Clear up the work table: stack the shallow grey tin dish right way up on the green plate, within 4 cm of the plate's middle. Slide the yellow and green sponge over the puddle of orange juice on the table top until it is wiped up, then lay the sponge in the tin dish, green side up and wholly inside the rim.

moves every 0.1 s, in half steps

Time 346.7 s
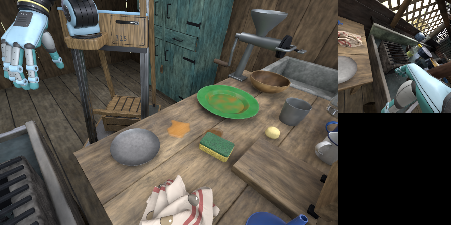C538 R425550351500600500494500400096t515488623i521606624m504606625r487607622l472604602e423435450

R501498502
hold
Ri501500500r500489501l500498501
Ri502500500m501500500r500458494l502476507
Rm502500500r502437467l506446496
Rm502500500r503452448l507440467
Ri501500500l505464455
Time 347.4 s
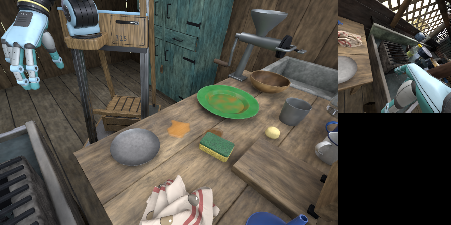C538 R426550351500600500494500400096t515488623i523606624m506606625r489542589l477547596e423435450

Rl501491466
Rl500501485
Ri500498501r500500495
R516510504498498501500t500504501i500493501m500496500l500501498
R540526507498496501500t500507501i500490501m500493500
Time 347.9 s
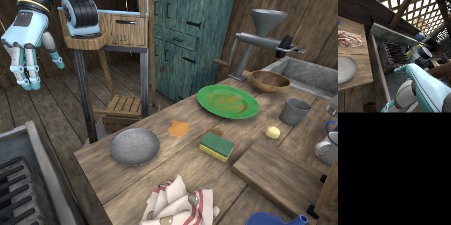C538 R426550351500600500494500400096t515488623i524604625m506606625r490540568l479539560e423435450

R570548510496494499500t500509501i500490500m500490500
R593564511494492500500t500510501i500490500m500490500
R607574514492490500500t500510500i500490500m500490500
R615580515492490500500t500511500i500490500m500490500
R615580515491490498500t500510500i500490500m500489500
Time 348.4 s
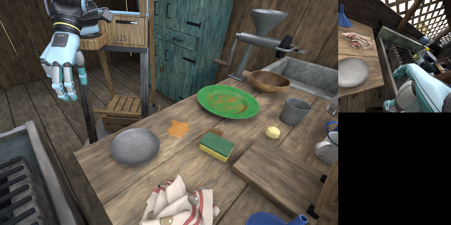C538 R441561353500600497499497400070t515503625i524586626m506591625r490540566l478539560e438441446

R618580517491490498500t500510500i500490500m500489500
R615580515491488498500t500510500i500495500m500489500
R615582515492488500500t500510500i500495500m500493500
R609584515492490500500t500503500i500496500m500495500
R603590515492490500500t500503500m500496500
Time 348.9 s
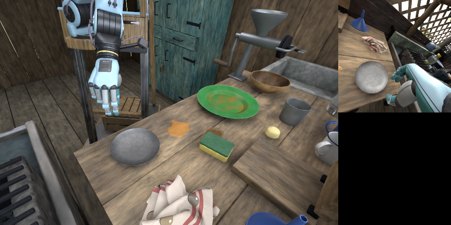C538 R464577355500600491506491401041t515519625i524574626m506575625r490540566l478539560e458453443

R583586512493490498500t500503499i500498499m500498499
R559582509493492498500t501512498i500493499m500494499r500501498l501500498
R533564507495494497500t500502500i501500500m500499500r500501500l501500500
R516548504496496499500t500504500i500498500m500497500r500500499l500500499
R505528503t499496501i500503501m500502501r500500501l500500501
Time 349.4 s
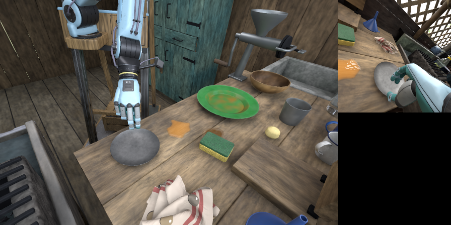C538 R478593357502599487512487402030t516525624i524570625m506570625r490541565l479539559e471465440

Ri500502500
hold
hold
hold
hold
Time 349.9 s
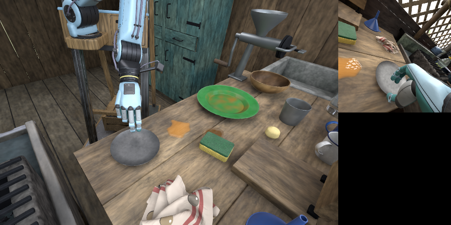C538 R478596357502599486512486402034t515522625i524572625m506571626r490540566l479539560e472467439

hold
R499496502
R497496503
hold
hold
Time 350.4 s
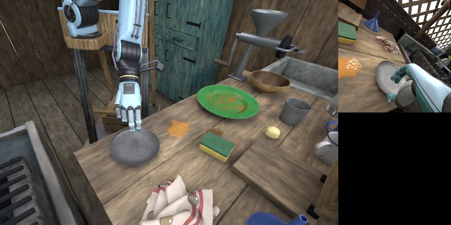C538 R478596357502599486512486402034t515522625i524572625m506571626r490540566l479539560e471467439

hold
R498510501
R498524501
R498534499
R500536500
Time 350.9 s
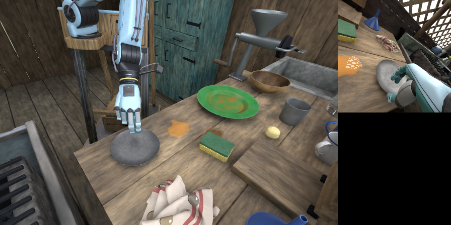C538 R478599357502599486512486402034t515522625i524572625m506571626r490540566l479539560e472469438

R500532500
R500526500
hold
hold
hold
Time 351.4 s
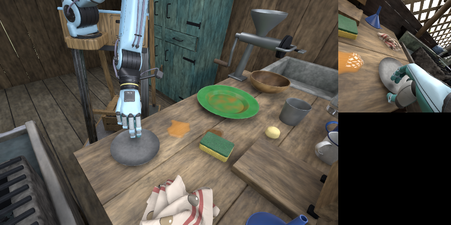C538 R478603357502599487512486402034t515522624i524572625m506571626r490540566l479539560e474472436

hold
R498504501t500502500i500499500m500498500
Rt500505500i500496500m500494500
Ri500496500
Rt500505500i500496500m500494500
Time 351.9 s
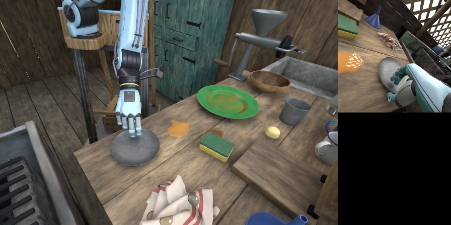C538 R478603357502599487512487402029t515524625i524568625m506566626r490540566l479539560e473472435

Rt500505500i500496500m500494500
Rt500505500i500496500m500494500
Rt500505500i500496500m500494500
Rt500505500i500496501m500494500
Rt500501499i500496500m500499499
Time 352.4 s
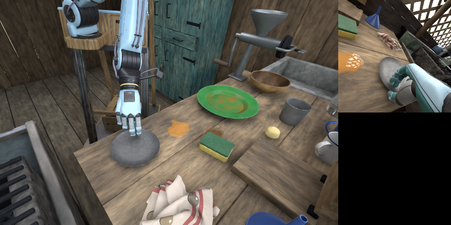C538 R478603357502599487512486402018t515528625i524563626m506559626r490540566l479539560e473472435

Ri500494500
Ri500494499
Rt500501500i500496500
Rt501509499i499497499m500496499r500500499l500500499
Rt501510498i499497498r500500497l500500497
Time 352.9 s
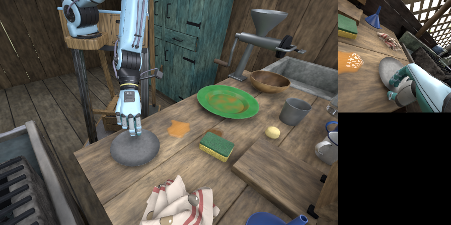C538 R478603357502599486512486402015t515527624i524558626m506558625r490540566l479539560e474472435

R499502502498498501500t501512498i499495498m500495499
R499494504489498499500t501512497m500494498r500500497l500500497
R500486506479500498500t501513497i499495499r500500497
R500478506469500495500t501514496i498494498m499493497l501501498
R498472507465500496500t501515496i498493498m499492497r500501498l501501498e548528548
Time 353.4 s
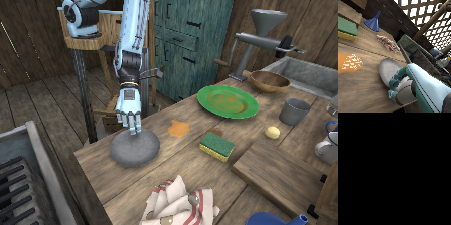C538 R478602357503597478513478403011t515531624i524556625m506558625r490540561l479540555e477474439

R498470507463500496500t501514496i498492497m499491496r500501498l500501498e546528547
R497466505465500496500e541526546
R500450500467500495500t501515496i499491497m500491496r499501498l500501499
R501432496470500497500t501514496i499491497m500491496l500501499
R506416494470500497500t501514495i499491497r500501498l500500498
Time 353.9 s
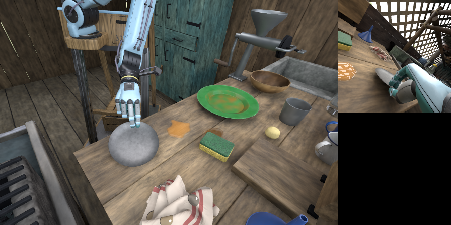C538 R478593356506590456512456411001t516537623i523552624m506553624r490542558l478541553e483477447

R510408497470500497500t501515494i498491496m499491496r500501498
R521408506467500495500t501515494i498491496l500500499
R532410515467500495500t501514495m499491496
R533424519472500496500
R529440519479502498500e511494557
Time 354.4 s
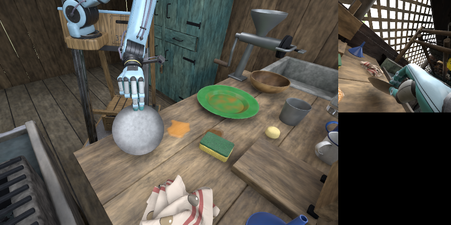C538 R482576357509578438510438422000t516539622i523552624m506553625r490543556l478541551e484472459

R519462513485502498500i498490496m499490494e512500538
Re509504522
hold
hold
hold
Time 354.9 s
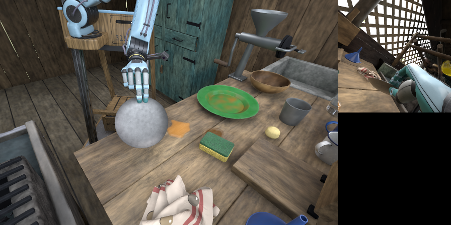C538 R485571358509574434509433426000t516538622i523552625m506553625r490543556l478541551e485472463

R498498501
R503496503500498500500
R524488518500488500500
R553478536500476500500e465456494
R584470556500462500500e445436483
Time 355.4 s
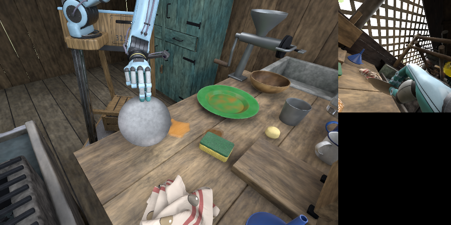C538 R486570359510574434512433427000t516538622i523552625m506553625r490543556l478541551e484471464

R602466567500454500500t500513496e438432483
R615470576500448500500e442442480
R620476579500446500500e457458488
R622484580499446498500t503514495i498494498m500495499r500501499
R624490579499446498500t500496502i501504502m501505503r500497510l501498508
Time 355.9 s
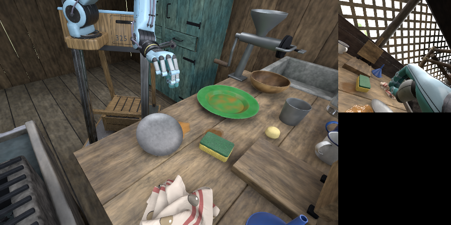C538 R510565374532574441536433435000t515542622i523549624m506548622r490543556l478541551e474460461

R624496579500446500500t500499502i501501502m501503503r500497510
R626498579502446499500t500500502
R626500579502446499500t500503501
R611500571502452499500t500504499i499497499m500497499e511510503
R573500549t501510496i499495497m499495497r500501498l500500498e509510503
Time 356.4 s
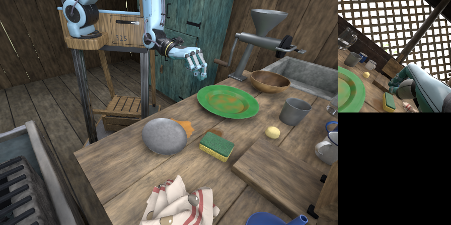C538 R536565390551574456557433452000t515541625i524550626m507551625r490540566l479539559e474460461

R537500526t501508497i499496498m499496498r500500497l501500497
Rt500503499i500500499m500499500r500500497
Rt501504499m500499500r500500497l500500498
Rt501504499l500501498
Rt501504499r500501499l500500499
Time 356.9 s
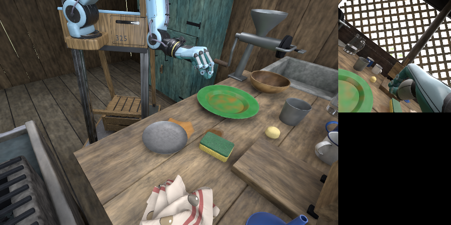C538 R541565393553575460560433455000t514540625i523548625m506550625r490540562l479540555e475461462

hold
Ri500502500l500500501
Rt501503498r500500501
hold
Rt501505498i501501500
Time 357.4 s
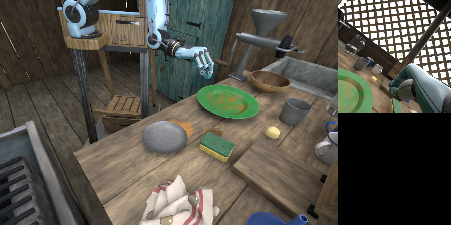C538 R541565393554575460560433455000t514540624i523548625m506550625r490541562l479540556e475461462

R486502494503502503500t501503500i502506502m500500499
R463514480507504508500t500495501i502510502m500509501r500500501l500500501
R432526460515508514500t500485500i502518501m500514500r500500502l500500502
R406538445519510521500t500482500i500520500m500519500r500499503
R390546435524512524500m500514500r500500502l500500502
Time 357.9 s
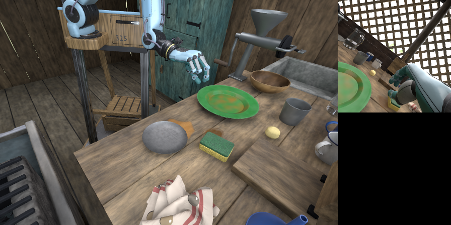C538 R534568390549579462562438451014t515531624i525560627m506560625r490541564l478540557e472459458

R383550431525512528500i499508499r500500502e465490440
R380552428527512527500r500500501e464492438
R380552428525512528500l501499501
R380554430525512528500
R385560430525512528500
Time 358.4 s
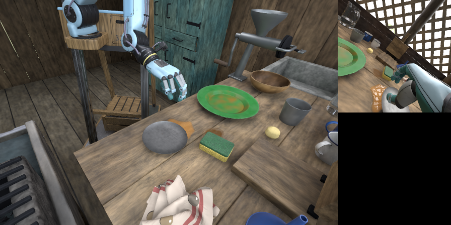C538 R511579376531592474567460437035t515522624i524572626m506571625r490540566l479539560e466458445

R398566439525512526500
R423570452522512525500
R449564469519510521500
R474550485513508517500
R488534493509506510500
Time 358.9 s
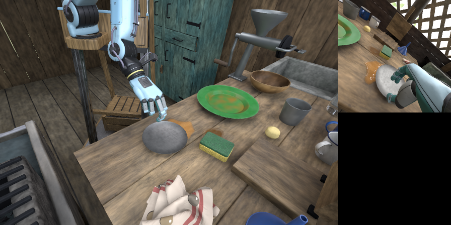C538 R494592366513598487566482427035t515521624i524572626m506572625r490540566l479539560e463463433

hold
R498506501
R499500502501500502500
hold
hold
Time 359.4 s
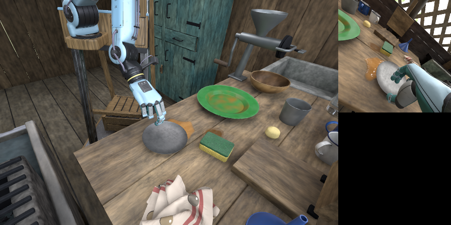C538 R493596365509599490566486426035t515521624i524572626m506572625r490540566l479539560e463464432

hold
R499512498
R499524496
R497534497e523532485
R497534497e523532487
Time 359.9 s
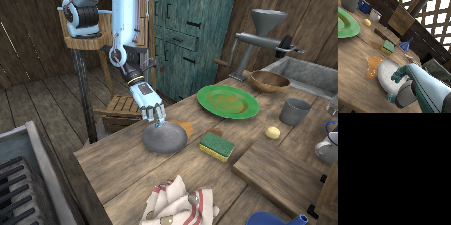C538 R493599365509599490566487426035t515521624i524572626m506572625r490540566l479539560e465466431

R498530499
R498524501
hold
hold
hold
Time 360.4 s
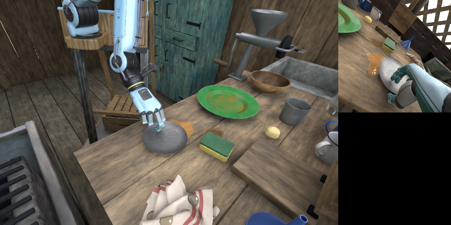C538 R493603364509599490566487426035t515522624i524572626m506572625r490540566l479539560e467470429

R500504500t500501500i500497499m500498500
Rt500504500i500494499m500495500
Ri500495500
Ri500496500m500495500
Rt500504500i500496500m500495500
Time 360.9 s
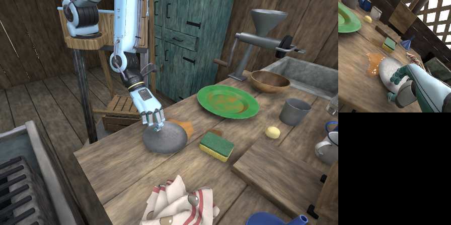C538 R493603364509599490566487426028t515524624i524566625m506566625r490540566l479539560e467470429

Rt500504500i500495500m500495500
Rt500504500i500496500m500495500
Rt500504500i500496500m500495500
Rt500504500i500495500m500495500
Rt500505500m500495500
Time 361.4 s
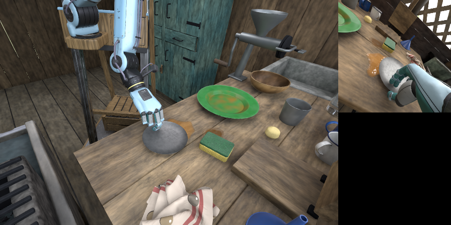C538 R493603364509599490566487426017t515527624i524560625m506559625r490540566l479539560e467470429

Rt501500500i500495500m500500499
R499504502i500495500m500501499
Ri500494500
Rt500505499i499498499m500499500
Rt501513497i498495497m500495498r500500498l500500498
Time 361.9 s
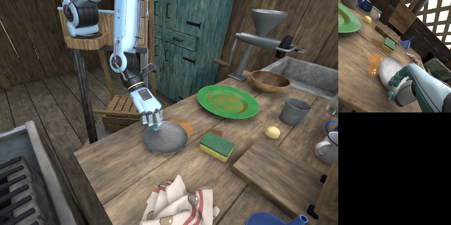C538 R493603364509599490566486426015t515527624i524555626m506558625r490540566l479539560e467470429

Rt502521494i497491495m500491496r500500497l500500497
R499502502498500499500t502523493i498489496m499491496r500500497
R499494502491500492500r500500497l501500497
R497486505483500484500r500500497
R495478506477500480500r500500497l501501498
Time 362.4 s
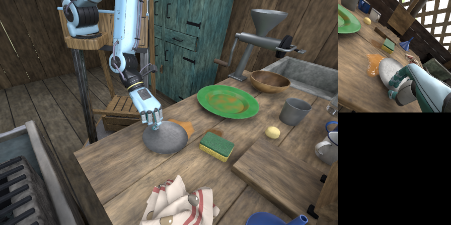C538 R493602364512598486565481426010t515530624i524554625m506557625r490540562l479539555e469471430

R495472506474500477500i497490496r500500497l500500498
R495470504473500479500
R495466504475500478500t503517494i497489495m500490495r500501497l500500498
R500450500475500480500
R503432497477500480500t503513495l500501499e496484516
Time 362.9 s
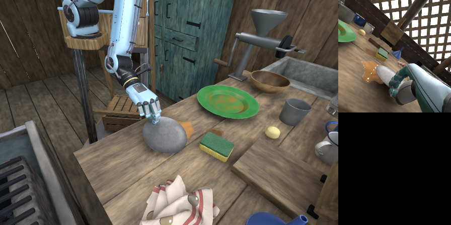C538 R493596364527591470561460432002t515536622i523552624m506554624r491541558l479540552e471473431

R510416497477500480500t502514495i498490496m499492496r499501499l500501499e493472525
R516410499477500480500
R526408509475500478500
R534410517475500478500t502513496i498491496m500493497r500501499l500501499
R533422519478500482500
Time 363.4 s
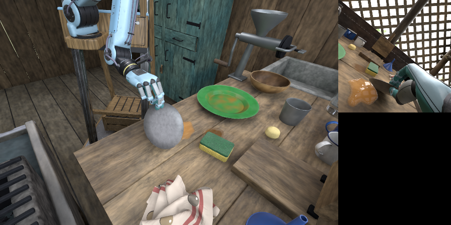C538 R496581364538582457554443439000t515538622i523551624m505553623r490542557l479541552e470467437

R528440517483500484500
R516464512
R509480508
hold
Rt501511496i498489495m499491495r500501500
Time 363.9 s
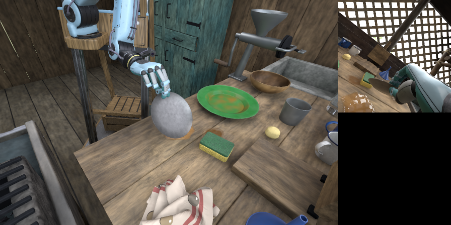C538 R501571366544575450549433444000t515539622i523551624m506553624r490542556l478541551e469464440

hold
hold
Ri496491496
R503496503
R524488518500494500500
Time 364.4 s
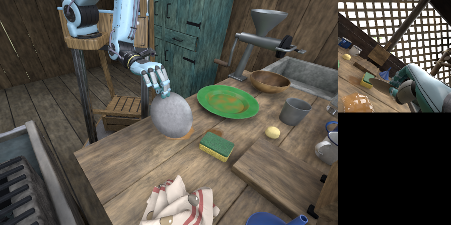C538 R501571366544574450549433444000t515538622i522551624m505552624r490543556l478541551e469464440

R552478534500486500500
R581470555500478500500t500512496i499489495m500493496e500478542
R600468568500472500500e502478549
R612470575498470501500
R616476580500468500500
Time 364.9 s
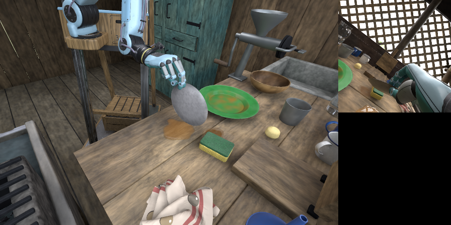C538 R516567376551575457557433451000t515537622i524550624m505552624r490543556l478541551e469460447

R620482579499468498500
R621490581499468498500
R621498581499470498500
R621502581500470500500e530518529
R620506579500470500500e533524526
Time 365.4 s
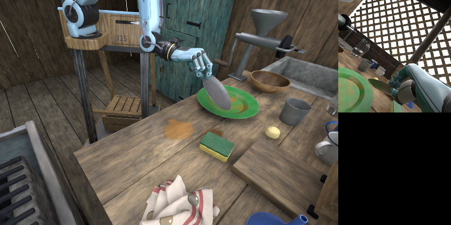C538 R540565392559574468565433465000t515537622i524550624m505552624r490543556l478541551e472461453

R618512579500468500500e536530523
R615520576500468500500
R607528572500470500500
R584540556501478502500
R556550540501484504500
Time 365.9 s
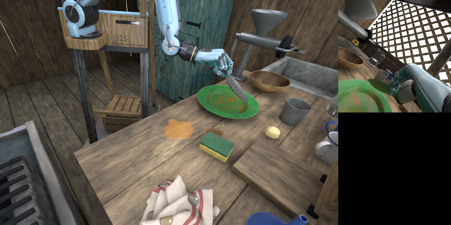C538 R563570407564575481572434479000t515537622i524550624m505552624r490543556l478541551e480468457

R523556522502492506500m500492495
R500556513502496508500
R482552510503498510500e518524499
R474546510503500511500
R469542509504500513500
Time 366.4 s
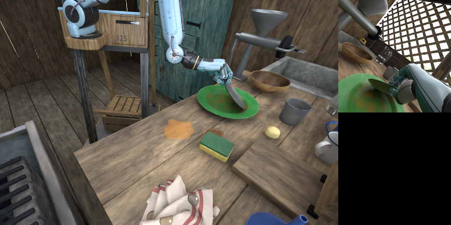C538 R564581410560579485576438480000t515537622i524550624m505552624r490543556l478541551e484474456

R469542509505500515500
R471544509506500519500
R475546508504500522500
R479544506505500524500
R483542505505500524500
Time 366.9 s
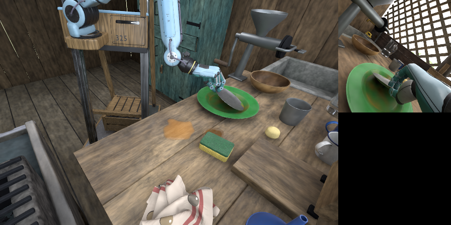C538 R559590412551585487582448479000t514536623i524549624m505551623r490543556l478541551e485475455

R485540507506500521500
R487536506506500519500
R490534503506500519500t501517494i497492497m501494497
R492528502503500518500t500515496i498494498m501496498
R496518501t500507498i499498499m500499499
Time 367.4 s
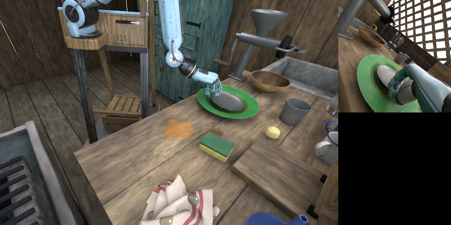C538 R556598413538592490589461477004t514530625i524549624m506550622r490543556l478541551e486477454

R500508500t500503499i500500499m499500500
R502500499501500504500t500503499i500501499m499501500
Rt500503499
Rt500502499i500501500m500502500
Rt501500499i501503500m499503500
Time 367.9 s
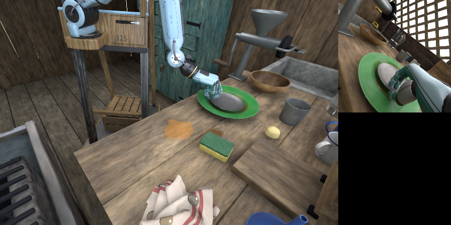C538 R556599413535593491590464476008t514529625i524551624m505552622r490543556l478541551e486477454

Rt501497499i502511501m499510502r500499502l500499501
Rt501494499i501517501m500512502r500497504l500499503
R499488502t501495500i500513501m501510502r500498506l501498506
R497472503498498501500i498506501l500500504e488480510
R494452500497492503500t500495501i499503501m501505501l500500502e477464507
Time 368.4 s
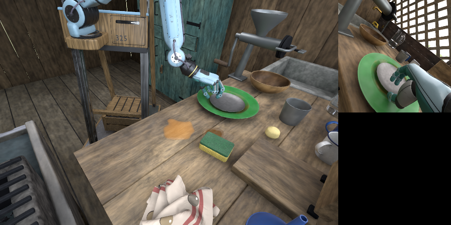C538 R556598413535593491590464477028t515524624i525567625m505566625r490541562l478540556e485476454

R492434494491480505500t500494501i499505501m501507501r500500502l500500502
R491432478488468508500t500492500i500508500m501509500r500500502
R488446447484462509500t500491500i500510500m500510500r500500502
R486466421482458510500t500490500i500511500m500511500r500500502l500500502
R482482399482458510500t500489500i500511500m500511500e473514418
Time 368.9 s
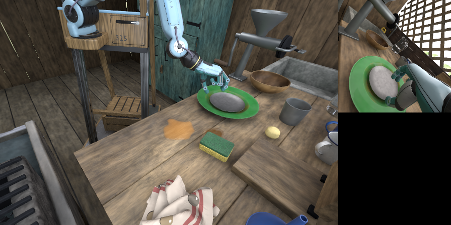C538 R555587406532594490594467497052t515512624i524579626m506579625r490541565l478540558e478469449

R479492389482456510500t500489500i500511500m500511500l501500501e479526418
R478496387482456510500t500491500i500509500m500509500e487536422
R478498386482456510500t500495500e492544425
R478498386482456510500t500499500e496550430
R478498386482456510500t500501500
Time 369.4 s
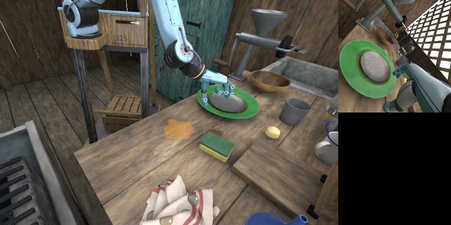C538 R551587384530595487592475529077t515500624i524592626m506592625r490541566l479540559e475475434

R478498387480456510500
R480498387480456510500
R480498387480456510500
R478500386482456510500
R478502386482456510500
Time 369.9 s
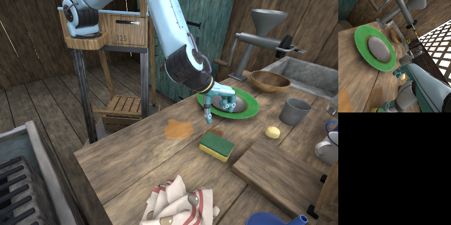C538 R548587361528595483580487558076t515501624i524592626m506592625r490541566l479540559e475489420

R480508391482458510500
R482518407482462510500
R487522429485466507500
R490522455489474505500
R494516475492484502500
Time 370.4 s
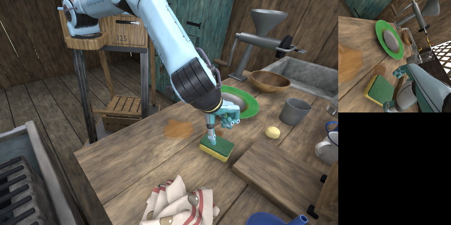C538 R545590344527594480564498577076t515501624i524592626m506592625r490541566l479540559e472510407

R497510490496492501500
hold
hold
hold
hold
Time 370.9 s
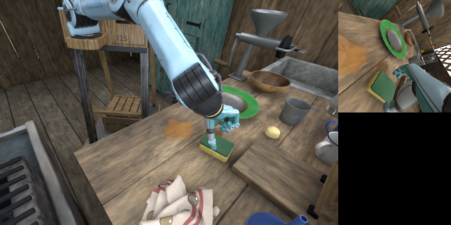C538 R545592341527594480560500580076t515501624i524592626m506592625r490541566l479540559e472513405

R497514503
R495532504500498500500
R493548504
R494550502
R496536501
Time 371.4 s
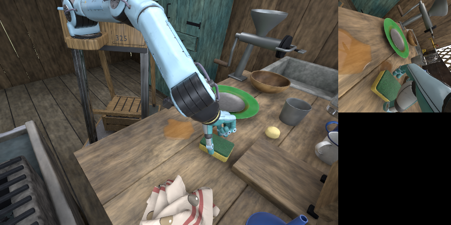C538 R544598341527594480559500581076t515501624i524592626m506592625r490541566l479540559e472517405

hold
hold
Rt500502500m500498500
Rt500505500i500496500m500495500
R499498502t500508500i500493500m500492500
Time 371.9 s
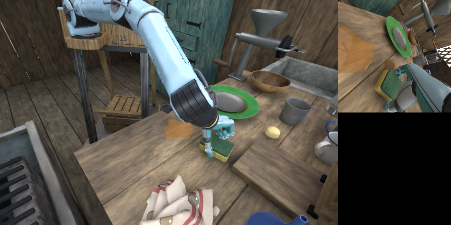C538 R544601341527594480559500581072t515503624i524591626m506590625r490541566l479540559e472519404

Rt500510500i500490500m500490500
Rt500511500i500490500m500490500
Rt500504500i500496500m500495500
Rt500504500i500496500m500495500
Ri500495500
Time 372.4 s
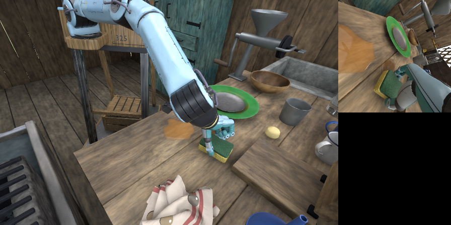C538 R544601341527594480559500581056t515510624i524582626m506580626r490541566l479540559e472519404

hold
Rt500505500
hold
hold
hold
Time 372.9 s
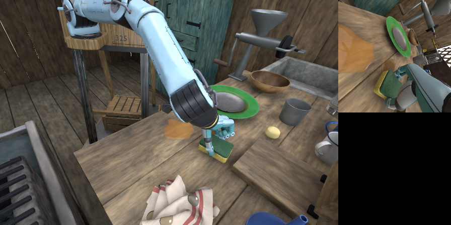C538 R544601341527594480559500581053t514510625i524579626m506579626r490541566l479540559e472519404

hold
hold
Rt501503500i499497499m500497499
Rt501509499i499494499m500495498r500500499l500500499
Rt501515499i499492499m500492498r500500497l500500497
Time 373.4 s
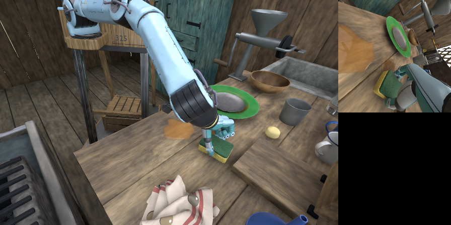C538 R544601341527594480559500581053t515510625i524578626m506578625r490541566l479540559e472519404

Rt501516498i499492499
Rt501515498i500492499m500492499r500500497l501500498
R501498502t501511498i500493499r500500497l501501498
Rt500507499l500500498
Rt500505500i500495500m500496500r500500497l500500498
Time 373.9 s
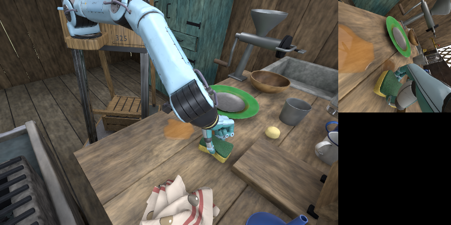C538 R544601341527594480559500581040t515518624i524573625m506573625r490540561l479540555e472519404

Rt500503500i500497500m500497500l500500498
Rt500503500r499501499l500501499
Rm500497500r499501501l500500501
Rt500504500m500498500r500501502
R497488505t500504500r500500503l500499502
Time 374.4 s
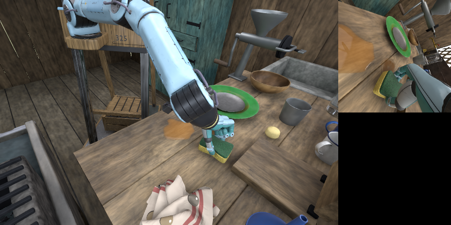C538 R544601341527594480559500581044t515514625i524573626m507573626r490541560l478540554e472519404

R495472510l501499502
R491462532i500498500r500500502l501499502
R482464566t501505500r500500502l500500502
R474474602
R466486629l500500501
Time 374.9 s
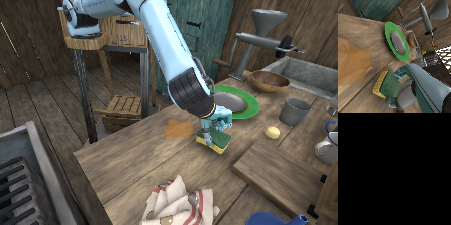C538 R542596349528594480559500581046t515512625i524574626m507573626r490541564l478539557e474506411

R461494639
R461500641500502500500r500500501
R465508626
R472512600
R480514567501500502500
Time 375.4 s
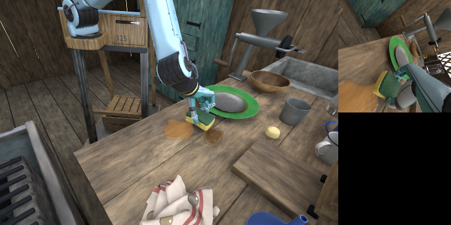C538 R536596372528594479560500580047t515512625i524574626m507573626r490541565l478539558e476485425

R488508537
Rl501500501
hold
hold
hold
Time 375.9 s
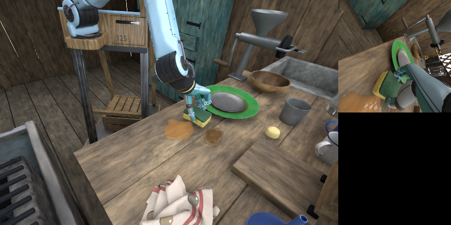C538 R534598378527594480560500580047t515512625i524574626m507573626r490541565l479539559e476483427

R490510488
R480520475
R467522460
R460516450
R453508443
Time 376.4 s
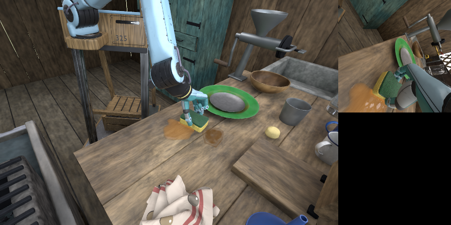C538 R530601373527594480560500580047t515512625i524574626m507574626r490541565l479539559e475486423

R450504438
R447502437
R447500435
R447500435
R445500435
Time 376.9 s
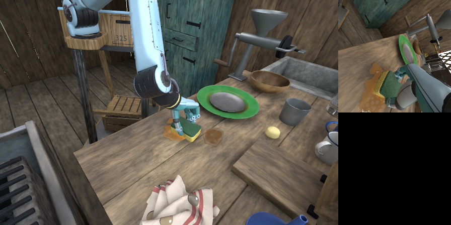C538 R521602361527594480560500580047t515512625i524574626m507574626r490541565l479539559e471490415

R441500445
R435498459
R431498487
R432498516
R444500544
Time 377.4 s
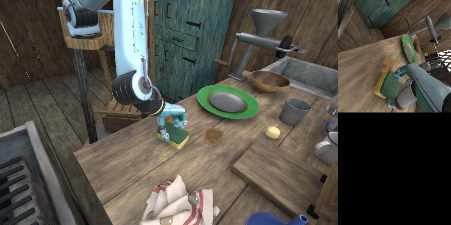C538 R509602354528594480560500580047t514512625i524574626m507574626r490541565l479539559e466490410

R462498562
R492500569
R520498571
R538500570
R548498569
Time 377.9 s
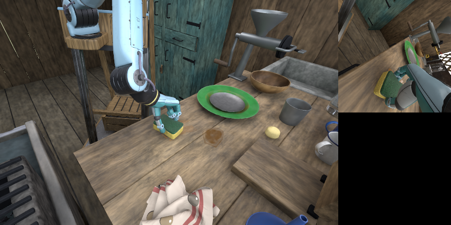C538 R507602366527594479560500580047t514512625i524573626m507574626r490541565l479539559e466483416

R550498568
R552498568
R549492567
R549484565
R548456556
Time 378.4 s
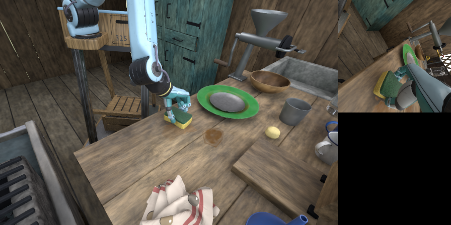C538 R517601379527594480560500580047t515512625i524574626m507573626r490541565l479539559e470479423

R550432548e507454556
R568422546
R593430551
R615454557
R627474562
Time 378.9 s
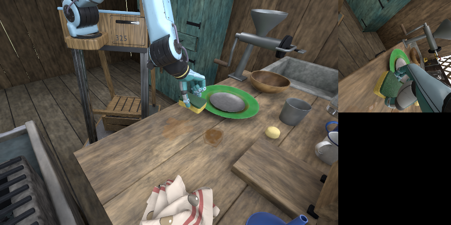C538 R529590388527594480560500580047t515512625i524574626m507574626r490541565l479539559e473472435

R632490564
R633496566
R634498564
R630502563
R615508555
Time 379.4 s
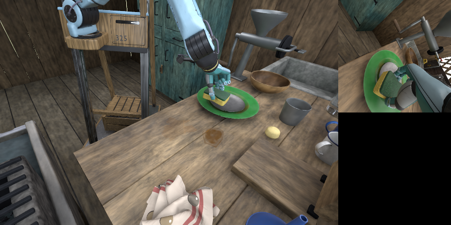C538 R558588402527594480560500580047t515512625i524574626m507574626r490541565l479539559e482478443

R594514547
R566512532
R542510523
hold
R509502508
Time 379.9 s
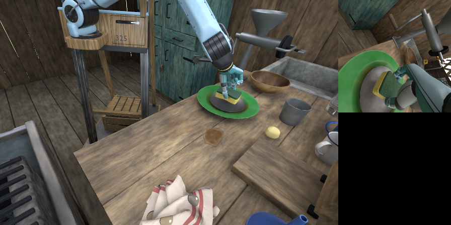C538 R571591408527594480560500580047t515512625i524574626m507574626r490541565l479539559e488485447

hold
hold
hold
hold
R494510500
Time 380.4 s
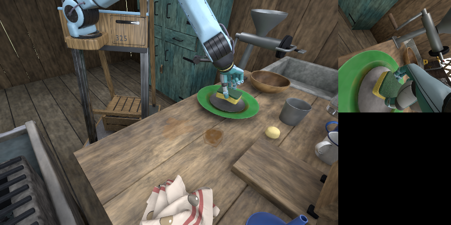C538 R572591409527594480560500580047t515512625i524574626m507574626r490541565l479539559e488485447

R491524498
R491532497
R493530498
R496526499
R499522502t500506499m500498499
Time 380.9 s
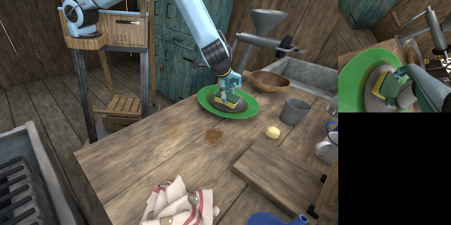C538 R571597408527594480560500580047t515512625i524574626m507574626r490541565l479539559e489488445

R499514502t500502500i500502500m500503500
R499508502t500495500i500512500m500512500r500499501
Rt500491500i499517500m500517500l500500501
Rt500492499i499514499m499514499
hold
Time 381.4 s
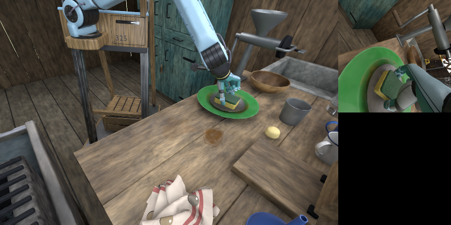C538 R571599408527594480560500580069t515505625i524588626m507588626r490540566l479539559e489489445

Rm500502500
hold
hold
Ri500499500
hold
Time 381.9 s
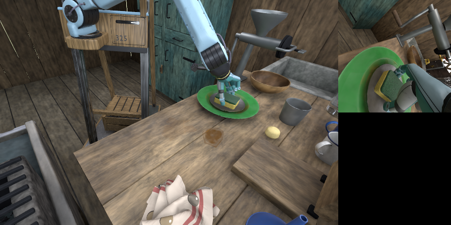C538 R571599408527594480560500580076t515501624i523593625m506593626r490540566l479539560e489489445

hold
R499474502t500498500i500502500m500502499
R497450503t500494500i500506500m500506499
R491426505t500491500i500509500m500509500
R480416510t501490499m500510500
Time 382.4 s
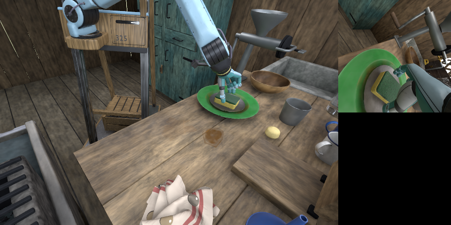C538 R571595408527594480560500580085t514497624i523597625m507597625r490540566l479539560e488486446

R458410519t501493499i500505500m500508500
R435406528i500505499
R421406535i500503499
R417410536e440404543
R430426532e446422537
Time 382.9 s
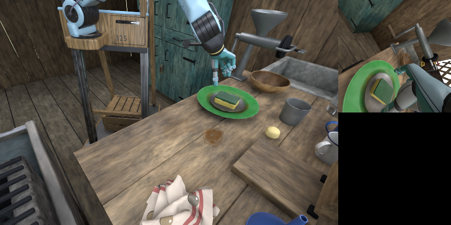C538 R561578412528594479560500580096t515488623i524605624m507606625r490540566l479539560e478468452

R447444526
R467468514
R484484509
R493494504
hold
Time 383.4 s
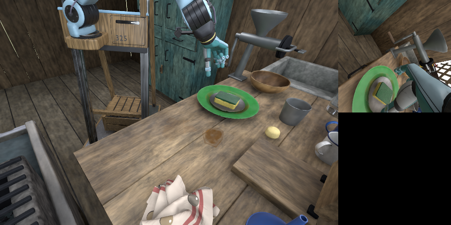C538 R552569416527594480560500580096t515488623i524606624m507606625r490540566l479539560e473460455

hold
hold
hold
hold
hold
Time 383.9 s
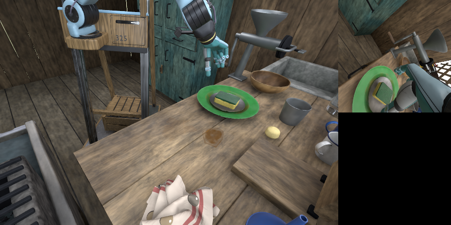C538 R552569416527594480560500580096t515488623i524606624m507606625r490540566l479539560e473460456

hold
hold
hold
hold
hold
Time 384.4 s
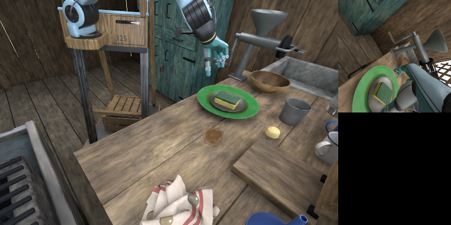C538 R552569416527594480560500580096t515488623i524606624m507606625r490540566l479539560e473460456

hold
hold
hold
hold
hold
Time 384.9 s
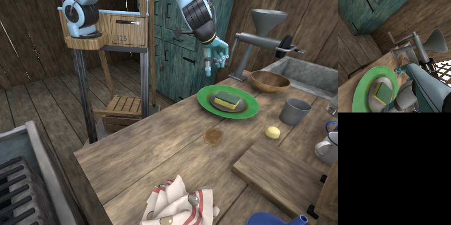C538 R552569416527594480560500580096t515488623i524606624m507606625r490540566l479539560e473460456

hold
hold
hold
hold
hold
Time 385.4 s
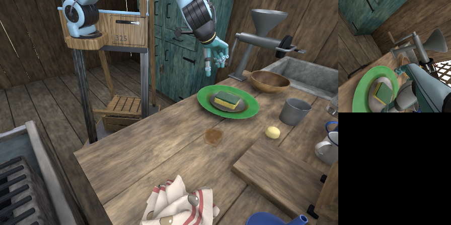C538 R552569416527594480560500580096t515488623i524606624m507606625r490540566l479539560e473460456

hold
hold
hold
hold
hold
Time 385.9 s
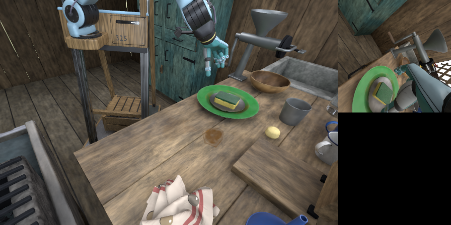C538 R552569416527594480560500580096t515488623i524606624m507606625r490540566l479539560e473460456

done
